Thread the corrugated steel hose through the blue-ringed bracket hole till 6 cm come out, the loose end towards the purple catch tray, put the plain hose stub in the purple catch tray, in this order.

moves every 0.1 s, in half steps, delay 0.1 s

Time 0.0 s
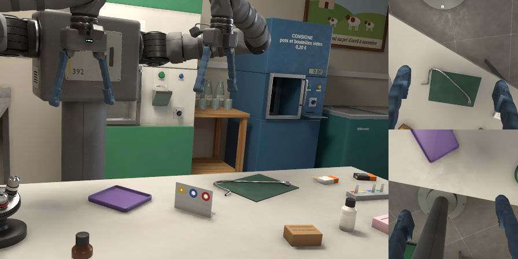C512 R435530461500600500428500430124e360481428 L515520508500600500572500570124e550477580

hold
R504500497500508500500 L502502498500496500500
R511500494502520500500 L501506494500488500494
R522500488504542501500 L504510487500476500500
R533498482509566503496 L505516481500462500495
R545498478511584502500 L510522474500448500500
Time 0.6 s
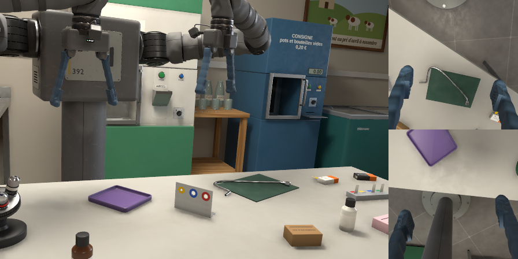C512 R438530460500600502416501445120e362482428 L515522506500600500564500577113e551478579

R550500475511598502500e536532499 L510526468500438500494
R554500472511604502500e536538499 L512528463500430500500
R555500470511606502496e537540501 L511530461500426500494
R555500470513608502500 L511532459500424500500
R555500470513608502500 L511532461498424500495
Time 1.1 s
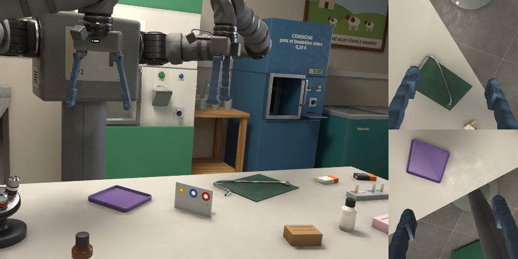C512 R447530455501600509400501505116e368487428 L517526500500600501527500596101e551481575

R555500470513608502500 L511532461498424498500
R555502470511608502496 L511532461498424498494
R556504472511608502500e536544508 L511534461500424500500
R555506470511608502500 L512534463500424500495
R555510470513608502500 L511536461500424500500e494540469
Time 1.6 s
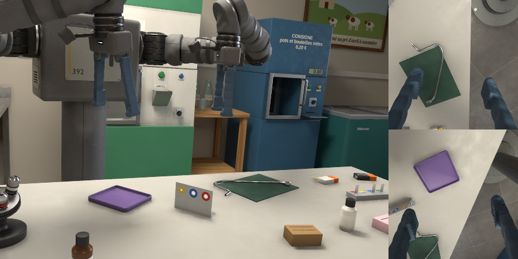C512 R459530448509599514435495576112e376496429 L520534492500600500470499595085e550488567

R555512470513608504496 L513540459500424498494e492544467
R555514470516606507500e534526510 L512546455500424498500
R556516472523604512500 L514548455498424498495
R555518470527604515500e543512513 L514550455498424500500
R558522471531602517496e546516516 L514550455498424500494
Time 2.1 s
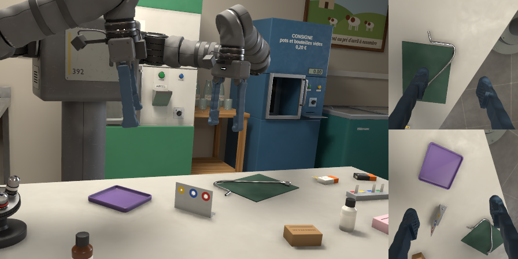C512 R469532443514598517496483599108e382501431 L522541484500600500430500571074e548495561

R557526469531602517500 L514552455500424500500e486536468
R558530471533602516500 L513552457500424498495e486530470
R558532471533602516500 L513552457500424498500
R558534471534602518495e538526520 L513552459500424498496e487528472
R557534469534602518500e534520518 L511552461498428500500e487526476
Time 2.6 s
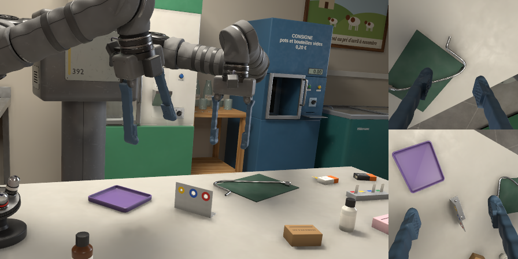C512 R481537437518594528562466571100e392506434 L525552475500600501403500526060e546502555

R555534470534602518500e534524520 L510550468498436498500
R557534469531602517500e532530521 L506552477498448498500
R557534469531602517497e530528521 L505556485500462498497
R555534470531598517500 L502560489500474500500e491532497
R552532472531594517500e526520518 L501562494500480500500
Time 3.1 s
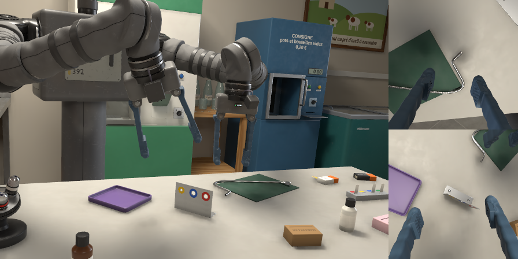C512 R492544431528590534595468505096e399511439 L527562470500600500401500487057e543508551

R544528476527580513500e519516513 L500556498498484500500
R533522482520562511500 L500546500498488500500
R522514488511540506500 L500532500498492500500
L500518500
hold
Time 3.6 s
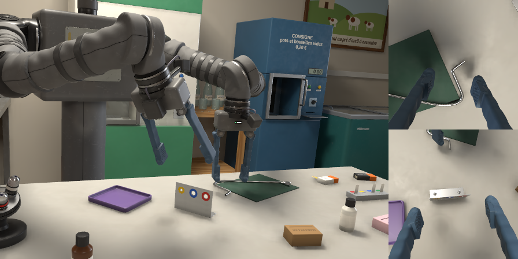C512 R500549427537587532588479457096e404514442 L527572469500600500403500478057e542515551

hold
R500500500500502500500
hold
hold
L500502500502500500485
L498506500506502497500
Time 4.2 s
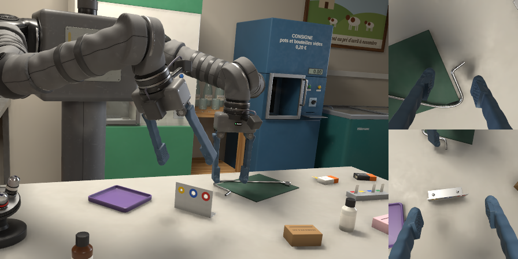C512 R500549427537587532587479455096e403514442 L527572469500600500403500478057e542515551

L496512501511506496469e493482473
L494516501517508495500
L494520501519510494500
L494522501515508495500
L496524501
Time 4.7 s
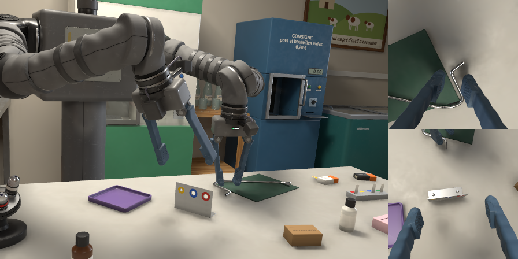C512 R500549427537587532587479455096e403514442 L526575469502600508402504481026e540512547

L496524499e496498491
L495522497500500500486e497496494
L495516497
L497510496500500500474
L500508498
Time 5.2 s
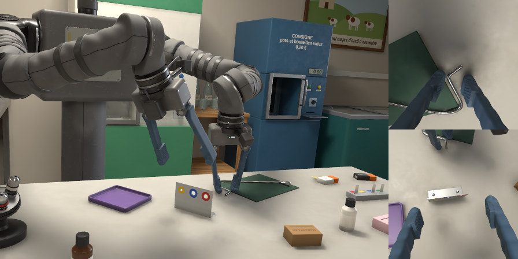C512 R500549427537587532587479455096e403514442 L525579469504599511402506483026e539511544

L500510498
L500508500
L500508500
L500510500
hold
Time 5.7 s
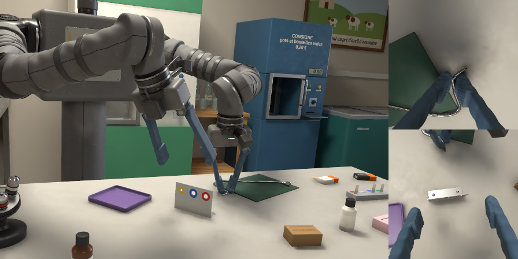C512 R500549427537587532587479455096e403514442 L525580469504599511402506484006e539511543

hold
L502508500
L502496500
L500480500
L497462496
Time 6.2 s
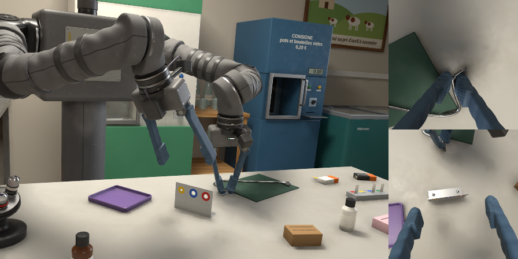C512 R500549427537587532587479455096e403514442 L525580469504599511402506484006e539511543

L494448491
L492448487
L489456486
L492470489
hold
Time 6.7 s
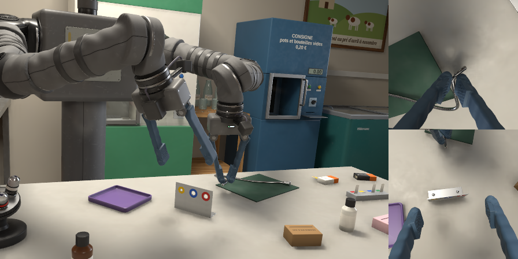C512 R500549427537587532587479455096e403514442 L524571467504599511402506484006e539506541

hold
hold
hold
hold
hold
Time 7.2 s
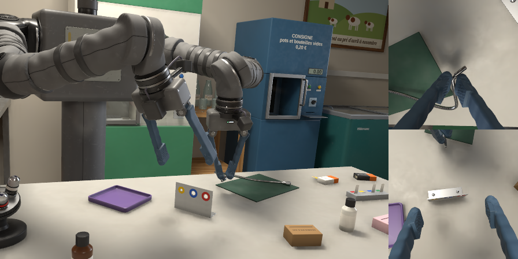C512 R500549427537587532587479455096e403514442 L523569467504599511402506484006e539505541

hold
L494500491494502503500
L486500478491502506500
L475502462483506509500
L464502450476508513500
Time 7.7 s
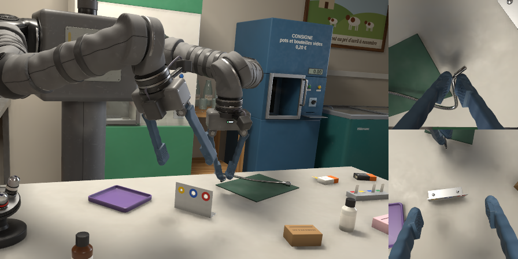C512 R500549427537587532587479455096e403514442 L523569465503600509401504484006e539506541

L458504436470510516500
L455504433469510518500
L458504436470508516500
L464504446474508513500
L472504456481506509500
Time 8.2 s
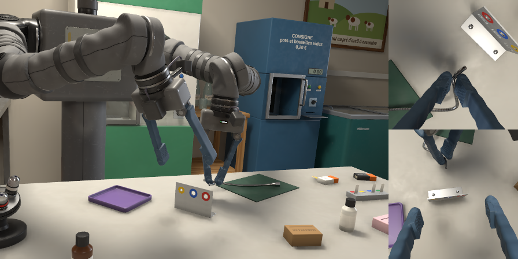C512 R500549427537587532587479455096e403514442 L515570454493599492401492490006e537512540

L479504463487504506500
L486506476
hold
hold
L500500498498500500500
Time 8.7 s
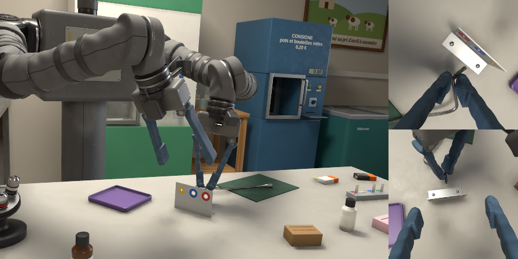C512 R500549427537587532587479455096e403514442 L511571447488598484401487494006e535516539

hold
hold
hold
R500518498500500500481 L497500494504500497500
R499538496500500500460 L494500489509500494500
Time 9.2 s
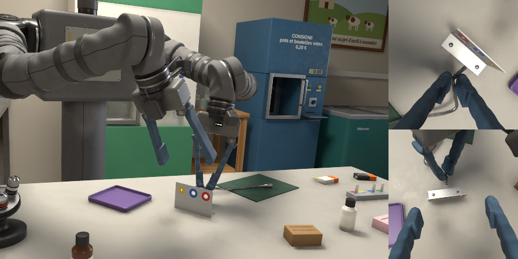C512 R500549427537587532587479455096e403514442 L511571447488598483401487494006e536516540

R499562494500500500460 L491500481513502492500
R499574494500500500460 L490498477515502491500
R500576498500500500460 L490498479513500492500
R502570502500500500468 L493498483e475490464
R505558505 L492500487505500495500
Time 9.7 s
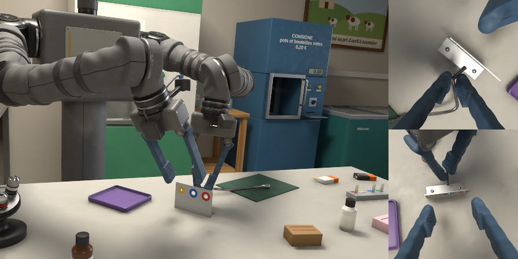C512 R500560426537587532587479456055e403519443 L509571444492599490401492494006e531512532

R508546513500500500493 L492498487
R511536514
R511530516
R508520513
hold
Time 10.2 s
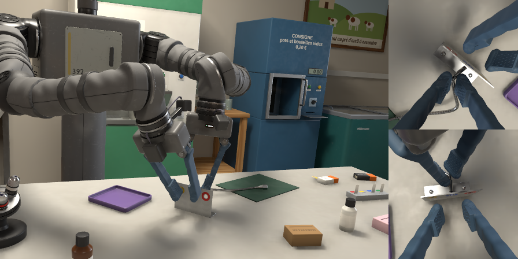C512 R501569428537587532587480456028e404524445 L508571442495600493400494494006e529512528

hold
hold
hold
L500498498
L497498496
L495498493
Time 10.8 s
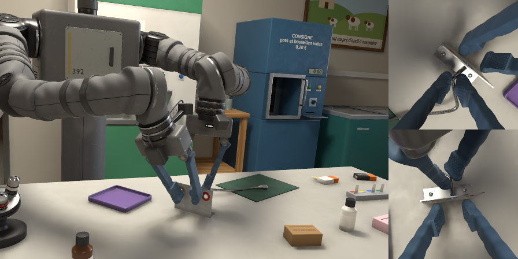C512 R502571429537587532587479456028e404525446 L508571441495600492400494494006e529512528

L494498491
L494498489
L492498489
L492500489
L492500489
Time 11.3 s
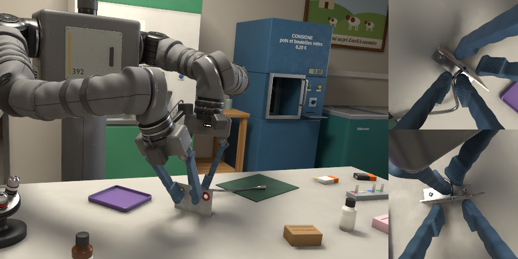C512 R502571429537587532587479456028e404525446 L506570440494600493400494494006e527511526

L494500491
hold
L500500500
hold
hold
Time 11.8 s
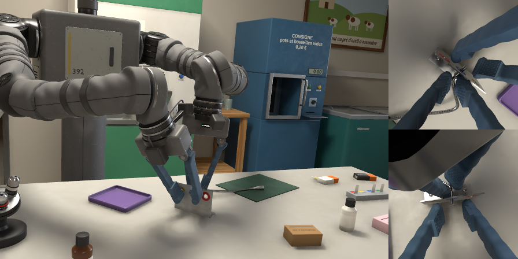C512 R502571429537587532587479456028e404524446 L506570439495600493400494494006e526511525

hold
hold
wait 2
Re497492494
Re491478485
Re486466476
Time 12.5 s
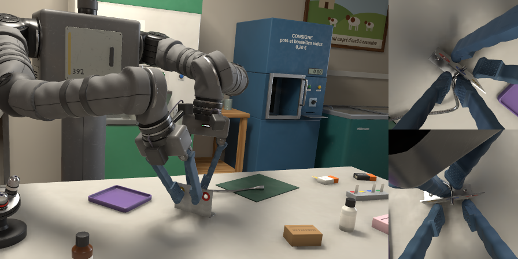C512 R502571429537587532587479456028e404524446 L506570439495600492400494494006e527511525

Re483456473
Re483452475
Re486450476
Re488448478
Re493444481
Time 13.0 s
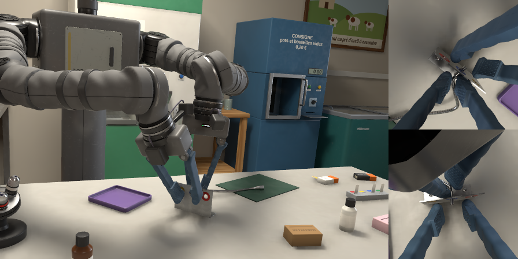C512 R502571429537587532587479456028e401516441 L506570439495600492400494494006e527511525

Re495442483
Re498442486
Re502442489
Re503446493
hold
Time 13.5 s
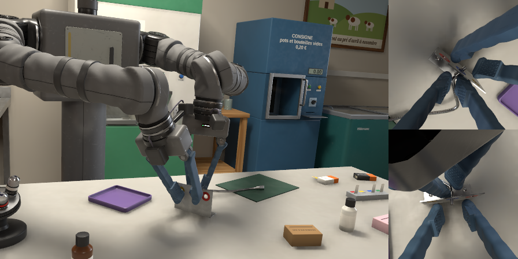C512 R502571429537587532587479456028e401503438 L506570439495600492400494494007e527511525

hold
hold
hold
hold
R500502500495500497500 L500500500498500500500
R500502500492502491497
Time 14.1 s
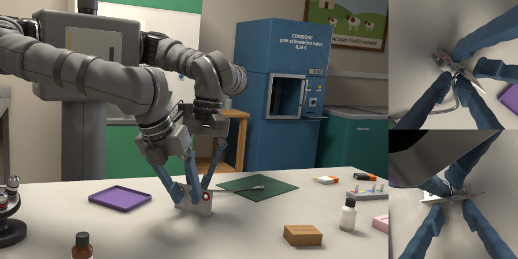C512 R502571429537587532587479456028e401501437 L506570439495600492400494494007e527511525

R500500500485504484500 L500500498496500503500
R502500500478506480496 L500502498496500503500
R504498501473506474500 L500502498494500503500
R504498501470506471497 L500502498492500503500
R502496502470506469500 L500502498492500503500
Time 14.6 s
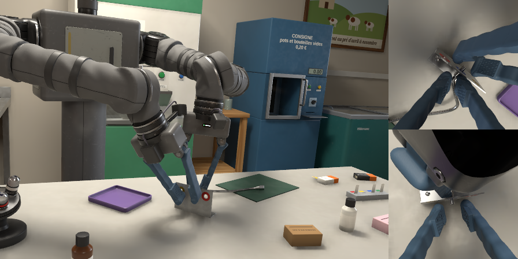C512 R502571429546586521583466456024e392501434 L506570439493599490400493494006e527512527

R503496504470506467500 L500502498492500503500
R503496504470506469500e445502486 L498502498494500503500
R503496504472506470500e453504490 L500502498494500503500
R503496504479504475500e466504494 L500502498496500503500
R503496504485502482497e475508496
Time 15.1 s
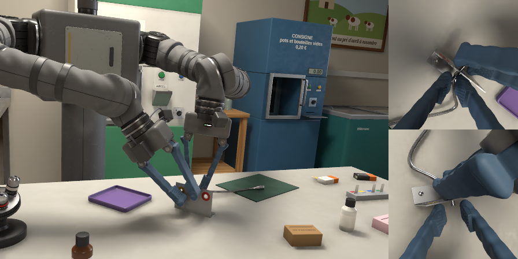C512 R503570429565576499571439464022e379502430 L506570439491598485401490495005e529515530

R503498504492502489497e486508499
hold
R500500500
hold
hold
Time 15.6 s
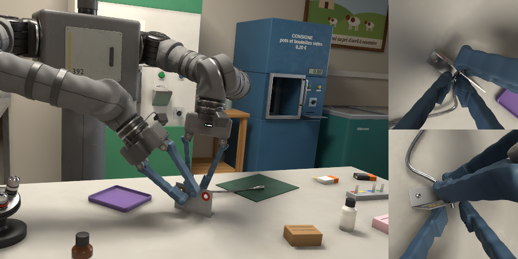C512 R503570430570572495566433466019e377503430 L506570439490598484401489495005e529515530

hold
hold
R502502500500500500495
R504504499500500500481
hold
R502504500
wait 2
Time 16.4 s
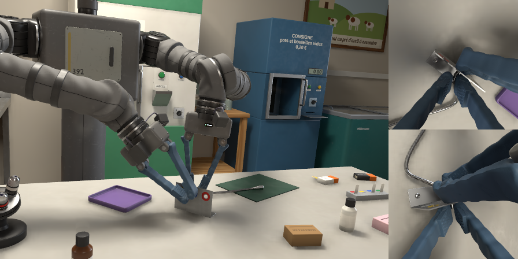C512 R504570429570572495566433466004e377503430 L506570439490598484401489495004e529515530

hold
hold
hold
L500500500500500500500
hold
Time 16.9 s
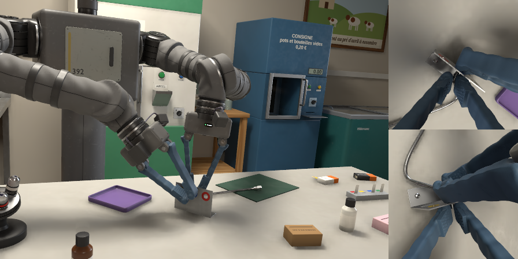C512 R504570429570571495566433466004e377503430 L505570439490598484401489495004e529515530

hold
hold
hold
hold
L504506499500498500510
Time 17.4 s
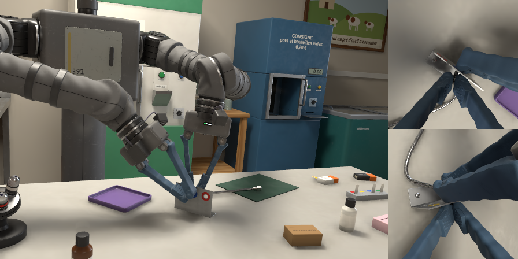C512 R503570429570571495566433466000e377503430 L505570439490598484401489496002e530515530

L504506499500498500507
hold
L502506498502500500500
hold
L500504498
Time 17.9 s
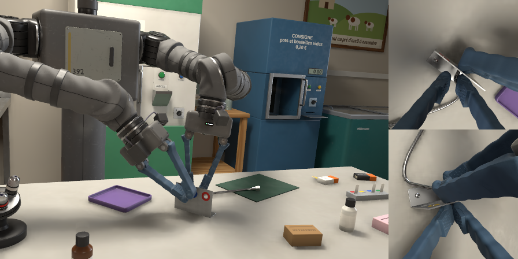C512 R503570429570571495566433466000e377503430 L506570439490598484401489495009e530515531

hold
R500500500 L500500500
hold
hold
hold
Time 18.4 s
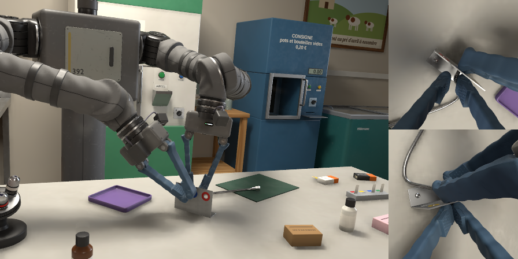C512 R503570429570571495566433466000e377503430 L506570439490598484401489495009e530514530

hold
L498502502
L495504505500500500503
L495504505500500500503
L497502505500500500503
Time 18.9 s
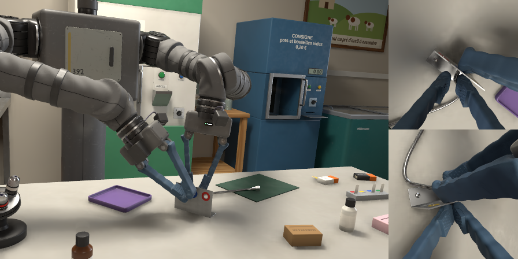C512 R503570429570572495566433466000e377503430 L505570439490598485401489495009e530515530

L500500502500500500503
L500500500500500500496
hold
hold
L500500500
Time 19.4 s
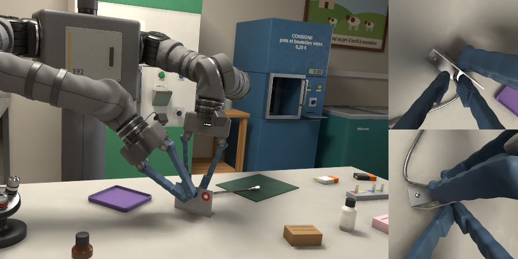C512 R503570429570572495566433466000e377503430 L505570439490598484401489495012e530515531

hold
L500500500500500500497
R502502500
hold
R500500498500500500520
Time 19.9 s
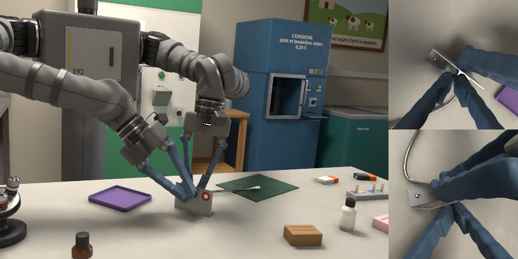C512 R503570429570572495566433466000e377503430 L505570439490598484401489495004e530515531

hold
L500502500500500500509
hold
hold
hold
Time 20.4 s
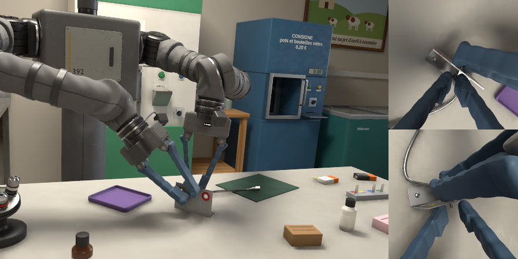C512 R503570429570572495566433466020e377503430 L505570439490598484401489495005e530515531

hold
hold
hold
R500502500499498496500 L500500500498504502500
R502502500501496492500 L502500498494508503500
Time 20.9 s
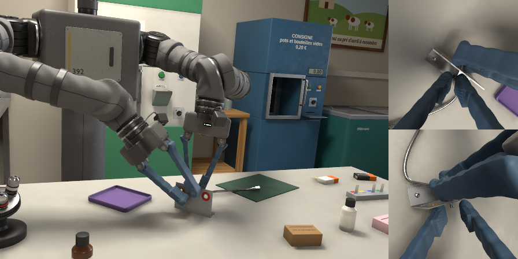C512 R503570429570571495566433466020e377503430 L505570439490598484401489495005e530515531

R502504500501492486500 L501502496489514506500
R504502499502488479500 L501504494485518507500
R502504500504486475500 L501504494483520509500
R502504498504486477500 L501504492485520509500
R502502498501490484500 L501502494489514506500
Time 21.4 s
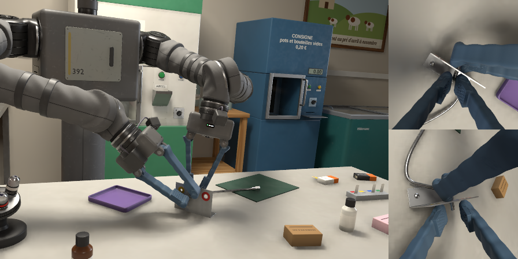C512 R504571429577563501561427469020e373508430 L505571439484596478401485506005e531517534

R502500498500494490500 L501502496
L500502498496504501500
L500500498
R500500500
hold
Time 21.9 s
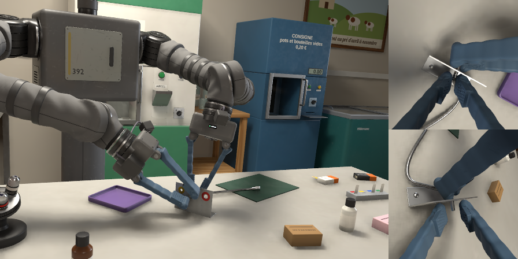C512 R504571429581559504557423471020e371511430 L505571438481595475402483512005e532519536

hold
R500500502500500500494 L500500498
R503500504500500500480
hold
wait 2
R500502500
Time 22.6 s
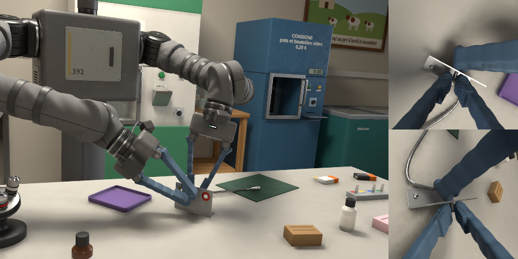C512 R504571429581559504557423471005e371511430 L505571438481595475402483512005e532519536

hold
hold
hold
L500500498500500500510
L500500498500500500505
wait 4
L498492502500500500506
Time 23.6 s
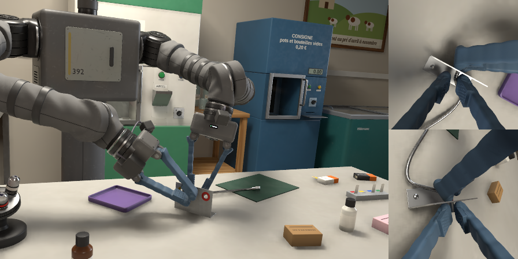C512 R504571429581558504557423471005e371511430 L506571438481595475402483512009e532519536

L504478509
R498502498501502504500 L509458519500500500515
R497502496499508508500 L519442529
R493502493499514516500 L528426542500500500525
R490502488496522523500 L532414553
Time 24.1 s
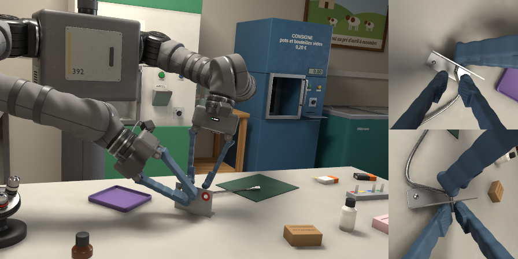C512 R504571429580560503558425470005e372510430 L507564441481595475402484512031e536515539

R487502484497528529500e532456498 L536406563500500502511
R487500482502534532500 L536404567
R487500484506536535500 L533414561502500502504
R488496488508536535500 L527430548
R488496490510538535500 L518452533
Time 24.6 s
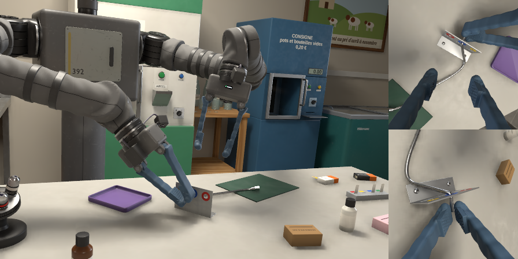C512 R502571427567573490564436458004e377503430 L514548452481595474402483512050e542507548

R488496488510538535500
R487496484512538534500
R489496484516536534500
R489496484520536531500
R489498484524534530500
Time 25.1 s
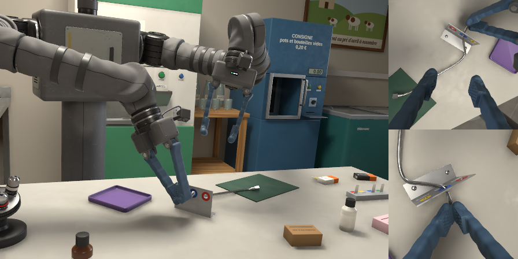C512 R500571425545588483564455438000e389495432 L516542456480595475402483512050e544504551

R491496483521528525500
R494498489515518516500
hold
R498500500503504504500
hold
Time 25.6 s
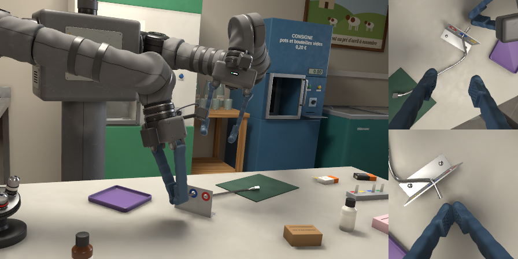C512 R498570422529595488557473423000e397492435 L516542456480595476402483512050e544504551

hold
hold
R500500502497496496522
R503500504496492491500
R503500506493486483500
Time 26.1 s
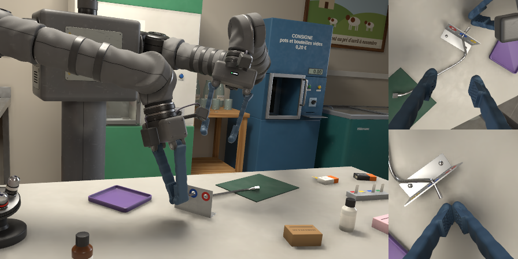C512 R498570422529595488557472423000e398492436 L516542456480595475402483512050e544504551

R503502508490480477500
R506502511487476472500
R506500511484472468500
R506498513484472468500
R504498513484472468500
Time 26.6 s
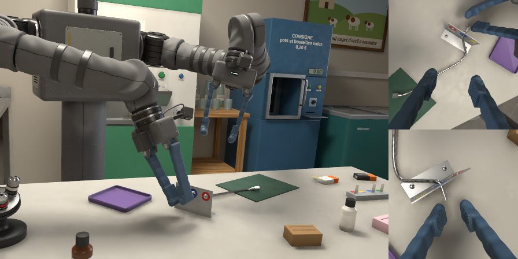C512 R499571424548586485562455436022e386497431 L516542456480595475402483512050e544504551

R506498513487474472500
R506500511489478475500
R508498513492482479500
R509500517493486483497
R511500518494488487500
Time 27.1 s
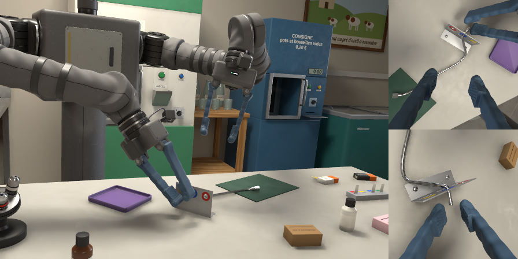C512 R500570427563576487562440449022e378503430 L516542456480595475402483512050e544504551

R513502516494490489500
hold
hold
hold
R500500502
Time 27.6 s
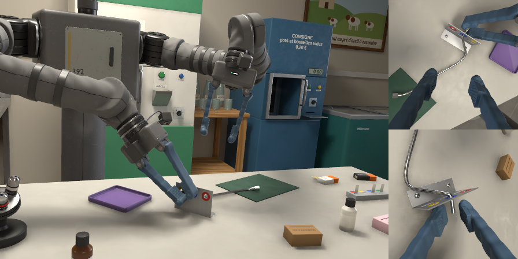C512 R502570429568573488561436454019e377505430 L516542456480595475402483512050e544504551

hold
hold
hold
hold
R500500500500500500495
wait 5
R498500498500500500486
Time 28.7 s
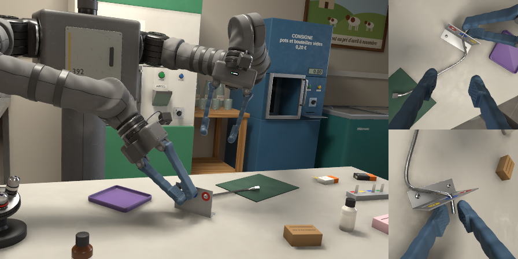C512 R502570429568573488561436454014e377505430 L516542456480595475402483512050e544504551

hold
hold
R500500500
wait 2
R500500500502502500500
R498502502508508497500
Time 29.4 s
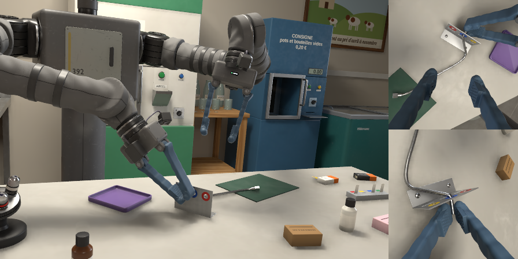C512 R502570429568573488561436454005e376505430 L516542456480595475402483512050e544504551

R498502502513514494500
R496504503519522493500e486522502
R496504503525528491500e486524502
R494504503529532493500e488526502
R492506503531534494500e492524503
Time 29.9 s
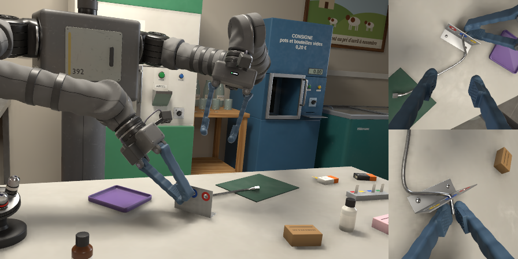C512 R501571429569571488550441437005e374509430 L516542456480595475402483512050e544504551

R492504503535536500500
R492504503534532506500
R494500501533528516500
R493498497531522525500
R493496495530518531500
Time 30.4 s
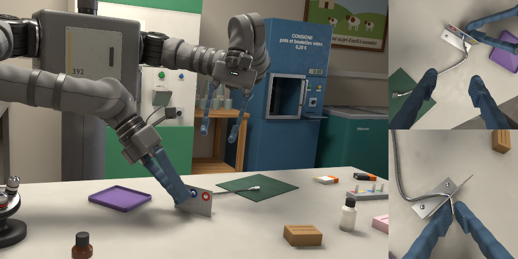C512 R500572430564576490538457418005e375511431 L516542456480595475402483512050e544504551

R493494495528514533500
R495494493524512534500
R495494493522510533500
R496492489518506531500
R496492489516504530500
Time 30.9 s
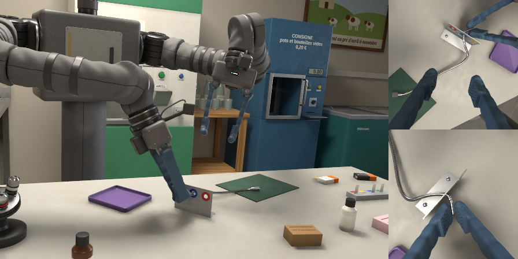C512 R499571429544590501537483408005e388503432 L516542456480595476402483512050e544504551

R496492487514504530500
R496494487514504530500
R498492486513504528500
R498492488513504526500
R498492490510504523500
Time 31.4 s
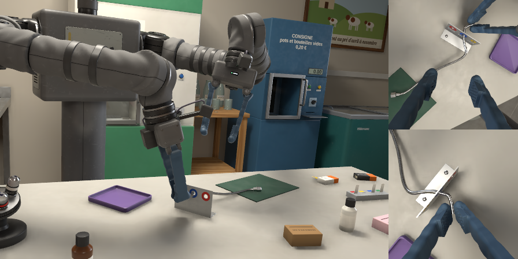C512 R498570426527596508536498407005e398498436 L516542456480595476402483512050e544504551

R499494494507502517500
hold
hold
hold
hold
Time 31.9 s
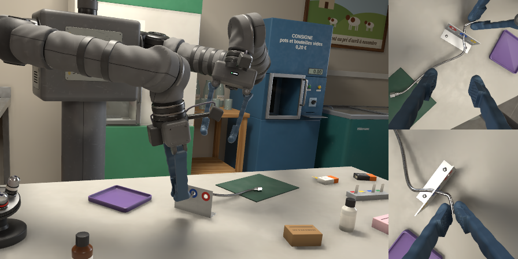C512 R498569426518598512535505407005e406496440 L516542456480595476402483512050e544504551

hold
R500500498500500500522
hold
hold
hold
hold
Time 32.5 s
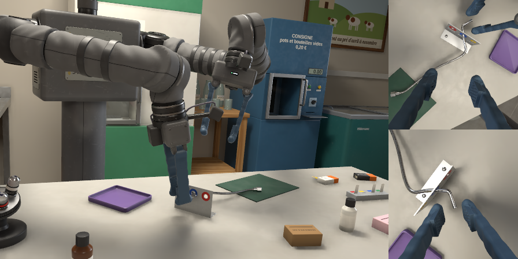C512 R498569425518598512535505407028e407496440 L516542456480595475402483512050e544504551

hold
R500500502498500500500
R500500502494498499500
R502500500485494497500
R502500498477490494500
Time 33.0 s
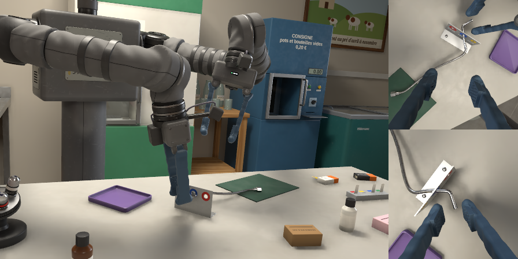C512 R498569425518598509536502407028e406495440 L516542456480595475402483512050e544504551

R504500497470486491500
R504500497466484490500
R506498499463482488500
R506498499461482487500
R506498499459480487500
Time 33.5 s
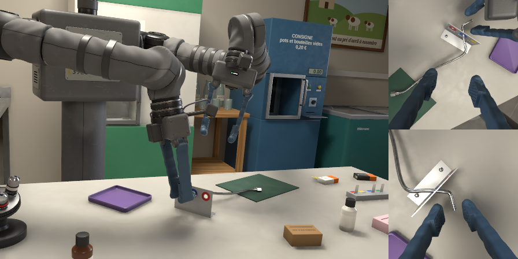C512 R499569425524597491544481412028e401493437 L516542456480595475402483512050e544504551

R506498499459480487500
R506498499459480489500
R506496499461482489500
R506496499461482489500e491484496
R506496499461482487500e493486497
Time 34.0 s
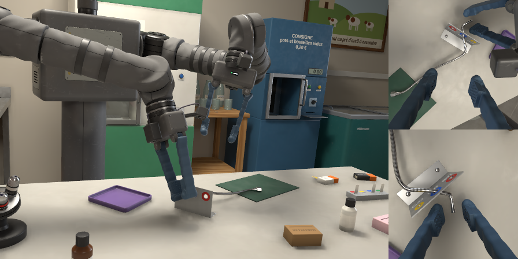C512 R500568424536587467553452430028e397490435 L516542456480595475402483512050e544504551

R506498501461482489500
R506498501463482488500
R506496501468486490500
R504496501476488492500
R504498501485492495500
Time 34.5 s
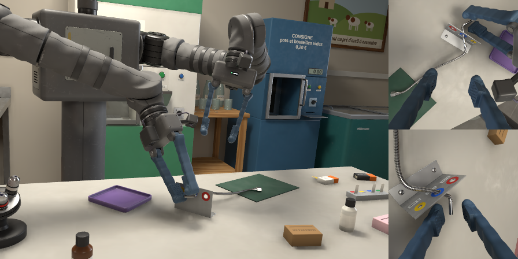C512 R501568424546575452555434449028e396489435 L516542456480595475402483512050e544504551

hold
hold
hold
hold
R498502500504500497495
R498502500507498493490
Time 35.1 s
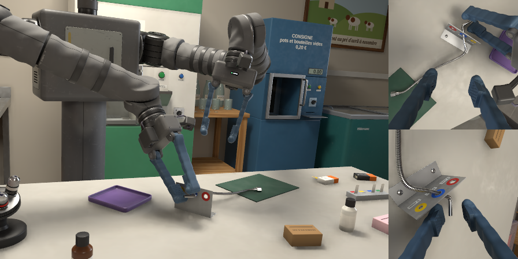C512 R502567424548572451555431453028e396489435 L516542456480595475402483512050e544504551

R498506500512496488500
R500508500516496485488
R500508500516496485500
R500506500514496487500
R498504502508498490500
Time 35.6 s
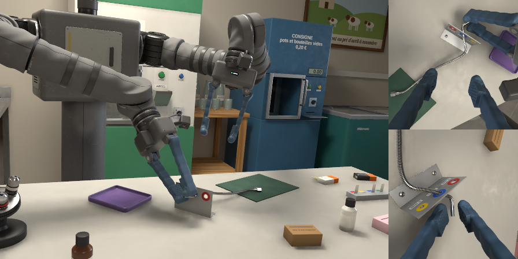C512 R502568424554572457551431449016e390494432 L516542456480595475402483512050e544504551

hold
R500500502
R500500500500500500484
hold
hold
hold
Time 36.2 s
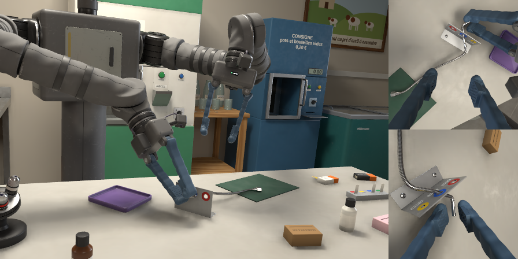C512 R501569425557572460549431446016e387496432 L516542456480595475402483512050e544504551

hold
hold
hold
hold
R501500494505502503500e509488503
R502500487508506509500
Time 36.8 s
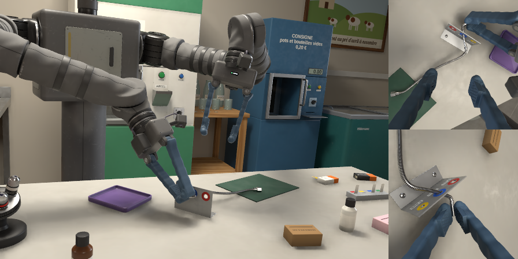C512 R501569425557572460549431446005e387496432 L516542456480595475402483512050e544504551

R502498475513510518500
R500496467518514523500
R499496464521512527500
R499496464521508525500
R497496460520500521500
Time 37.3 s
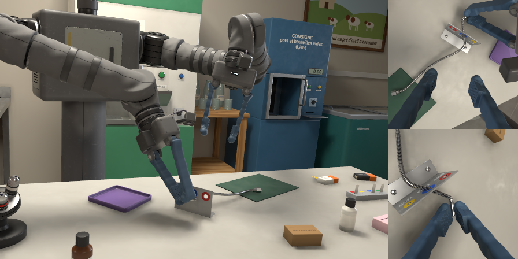C512 R502569419545582465553444437005e394491434 L516542456480595476402483512050e544504551

R493496459519492517500
R486496458521486513500
R482498457520484511500
R474498456521486506500
R468498457521490506500
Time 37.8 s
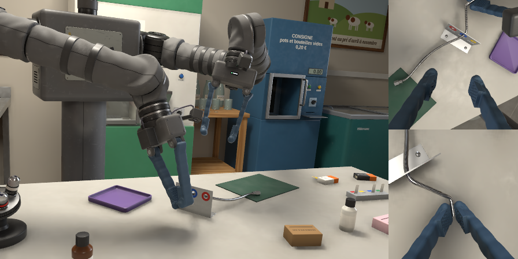C512 R500568412537590477562458433005e395491434 L516542456480595475402483512050e544504551

R458498459521494506500
R453496464524500508500
R439496464527506513500
R427496468531512517500
R418494474536516520500
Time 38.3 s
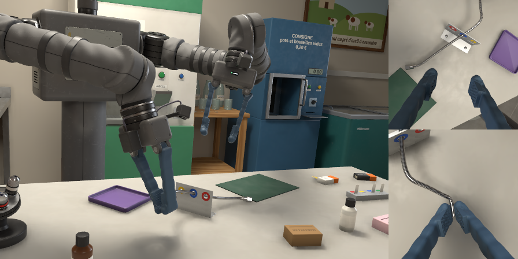C512 R492568404532594493566472430005e392492433 L516542456480595475402483512050e544504551

R411492482538518521500
R407490490538520521500
R402488499536522522500
R400486508536524522500
R399484516536524522500
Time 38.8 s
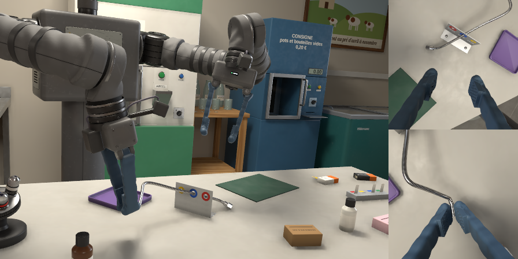C512 R472566400519597516557502418005e388491432 L516542456480595475402483512050e544504551

R412486528535528522500
R424486538532532521500
R438488552530536517500
R446488559529538515500
R455490565529538513500
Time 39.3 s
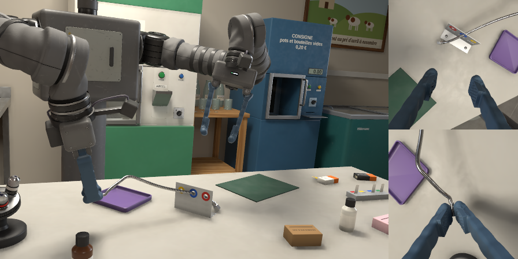C512 R457564406512594532539526411005e380489430 L516542456480595475402483512050e544504551

R464494570529540513500
R475498574530540509500
R484500578531538503500
R493504583532538496500
R501506583533538494500
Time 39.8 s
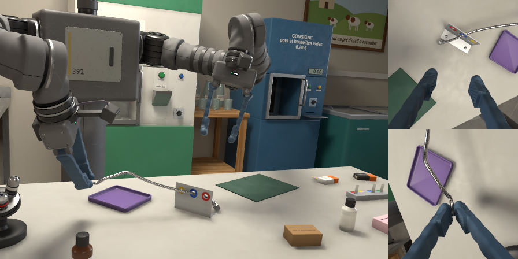C512 R450563420516587546512545411005e367492427 L516542456480595475402483512050e544504551

R510510579531538492500
R518514576529538493500
R531520572525536489500
R543524569520532486500e461548507
R553530566515530483500
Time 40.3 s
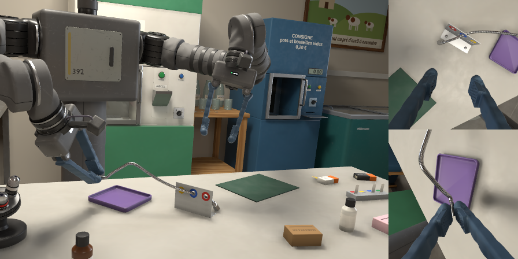C512 R452565435532576556492561421005e354501428 L516542456480595475402483512050e544504551

R560532560513528483500
R556530551512526486500
R548524540510522488500
R531516527506516491500
R517508515
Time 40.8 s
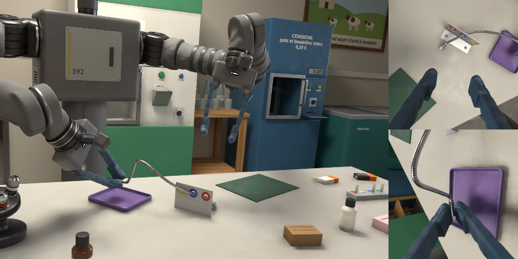C512 R463571447550567555484570430005e351511430 L516542456480595475402483512050e544504551

hold
hold
hold
hold
R502508500
R502516502
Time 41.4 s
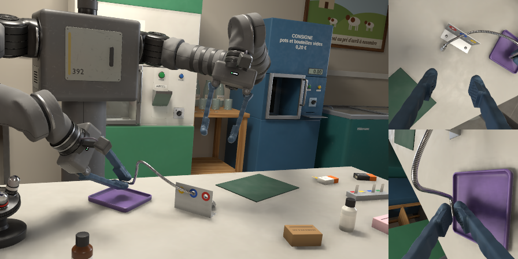C512 R465572448553565554484571431005e350512430 L516542456480595475402483512050e544504551

R502524502
R500524502
R500518502
hold
hold
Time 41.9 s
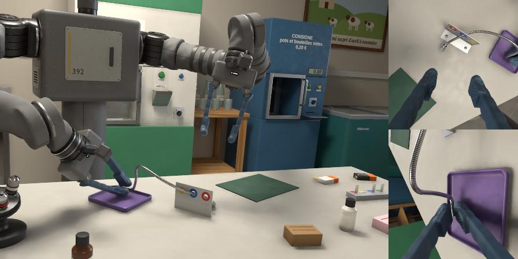C512 R465575449553565555484571431005e351514430 L516542456480595475402483512050e544504551

hold
hold
R500500500500498500510
R500500500500498500506
hold
hold
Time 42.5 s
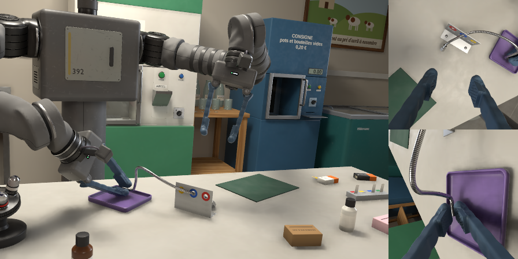C512 R465575449553565555484571431013e351514430 L516542456480595475402483512050e544504551

hold
hold
R498500500500500500513
R498496500
R492488501500500500518
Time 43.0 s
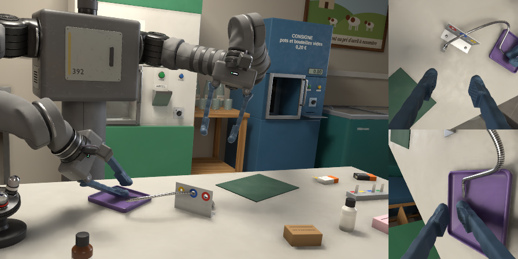C512 R465575449552565555484571431012e351514430 L516542456480595475402483512050e544504551

R484478503
R474466503500500500519
R466462502
R465444500500500500506
R465424498
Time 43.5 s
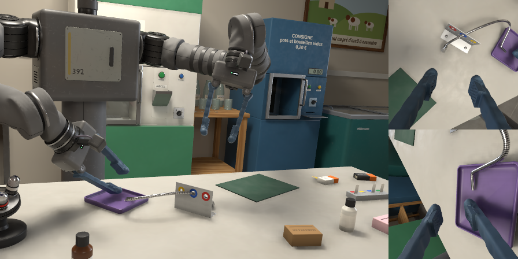C512 R461570449553565555484571431039e347511430 L516542456480595475402483512050e544504551

R466408494500500500507
R468394494
R470400493500500500503
R475414494
R483440497
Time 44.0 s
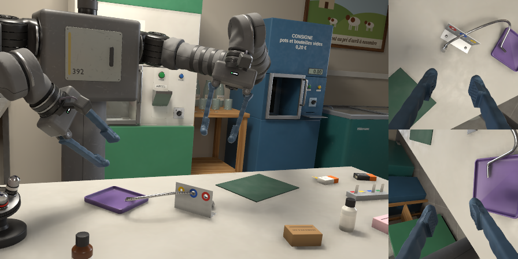C512 R454552448553566554484570431050e339503430 L516542456480595475402483512050e544504551

hold
hold
hold
R500498500
hold
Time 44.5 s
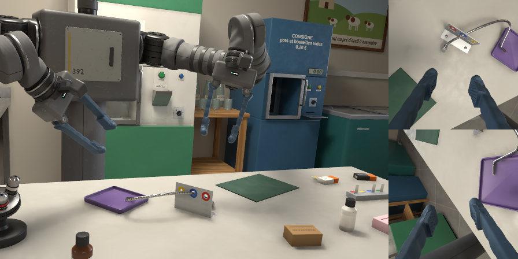C512 R453546448553565554484570431050e337499430 L516542456480595475402483512050e544504551

hold
hold
hold
hold
hold
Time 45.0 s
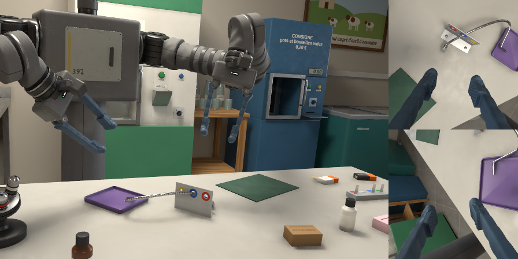C512 R453546448553565554484570431050e337499430 L516542456480595475402483512050e544504551

hold
hold
hold
hold
hold
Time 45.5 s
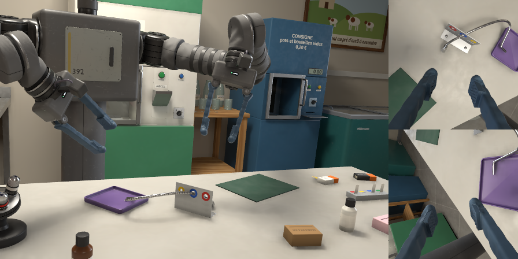C512 R453546448553565554484570431050e337499430 L516542456480595475402483512050e544504551

done
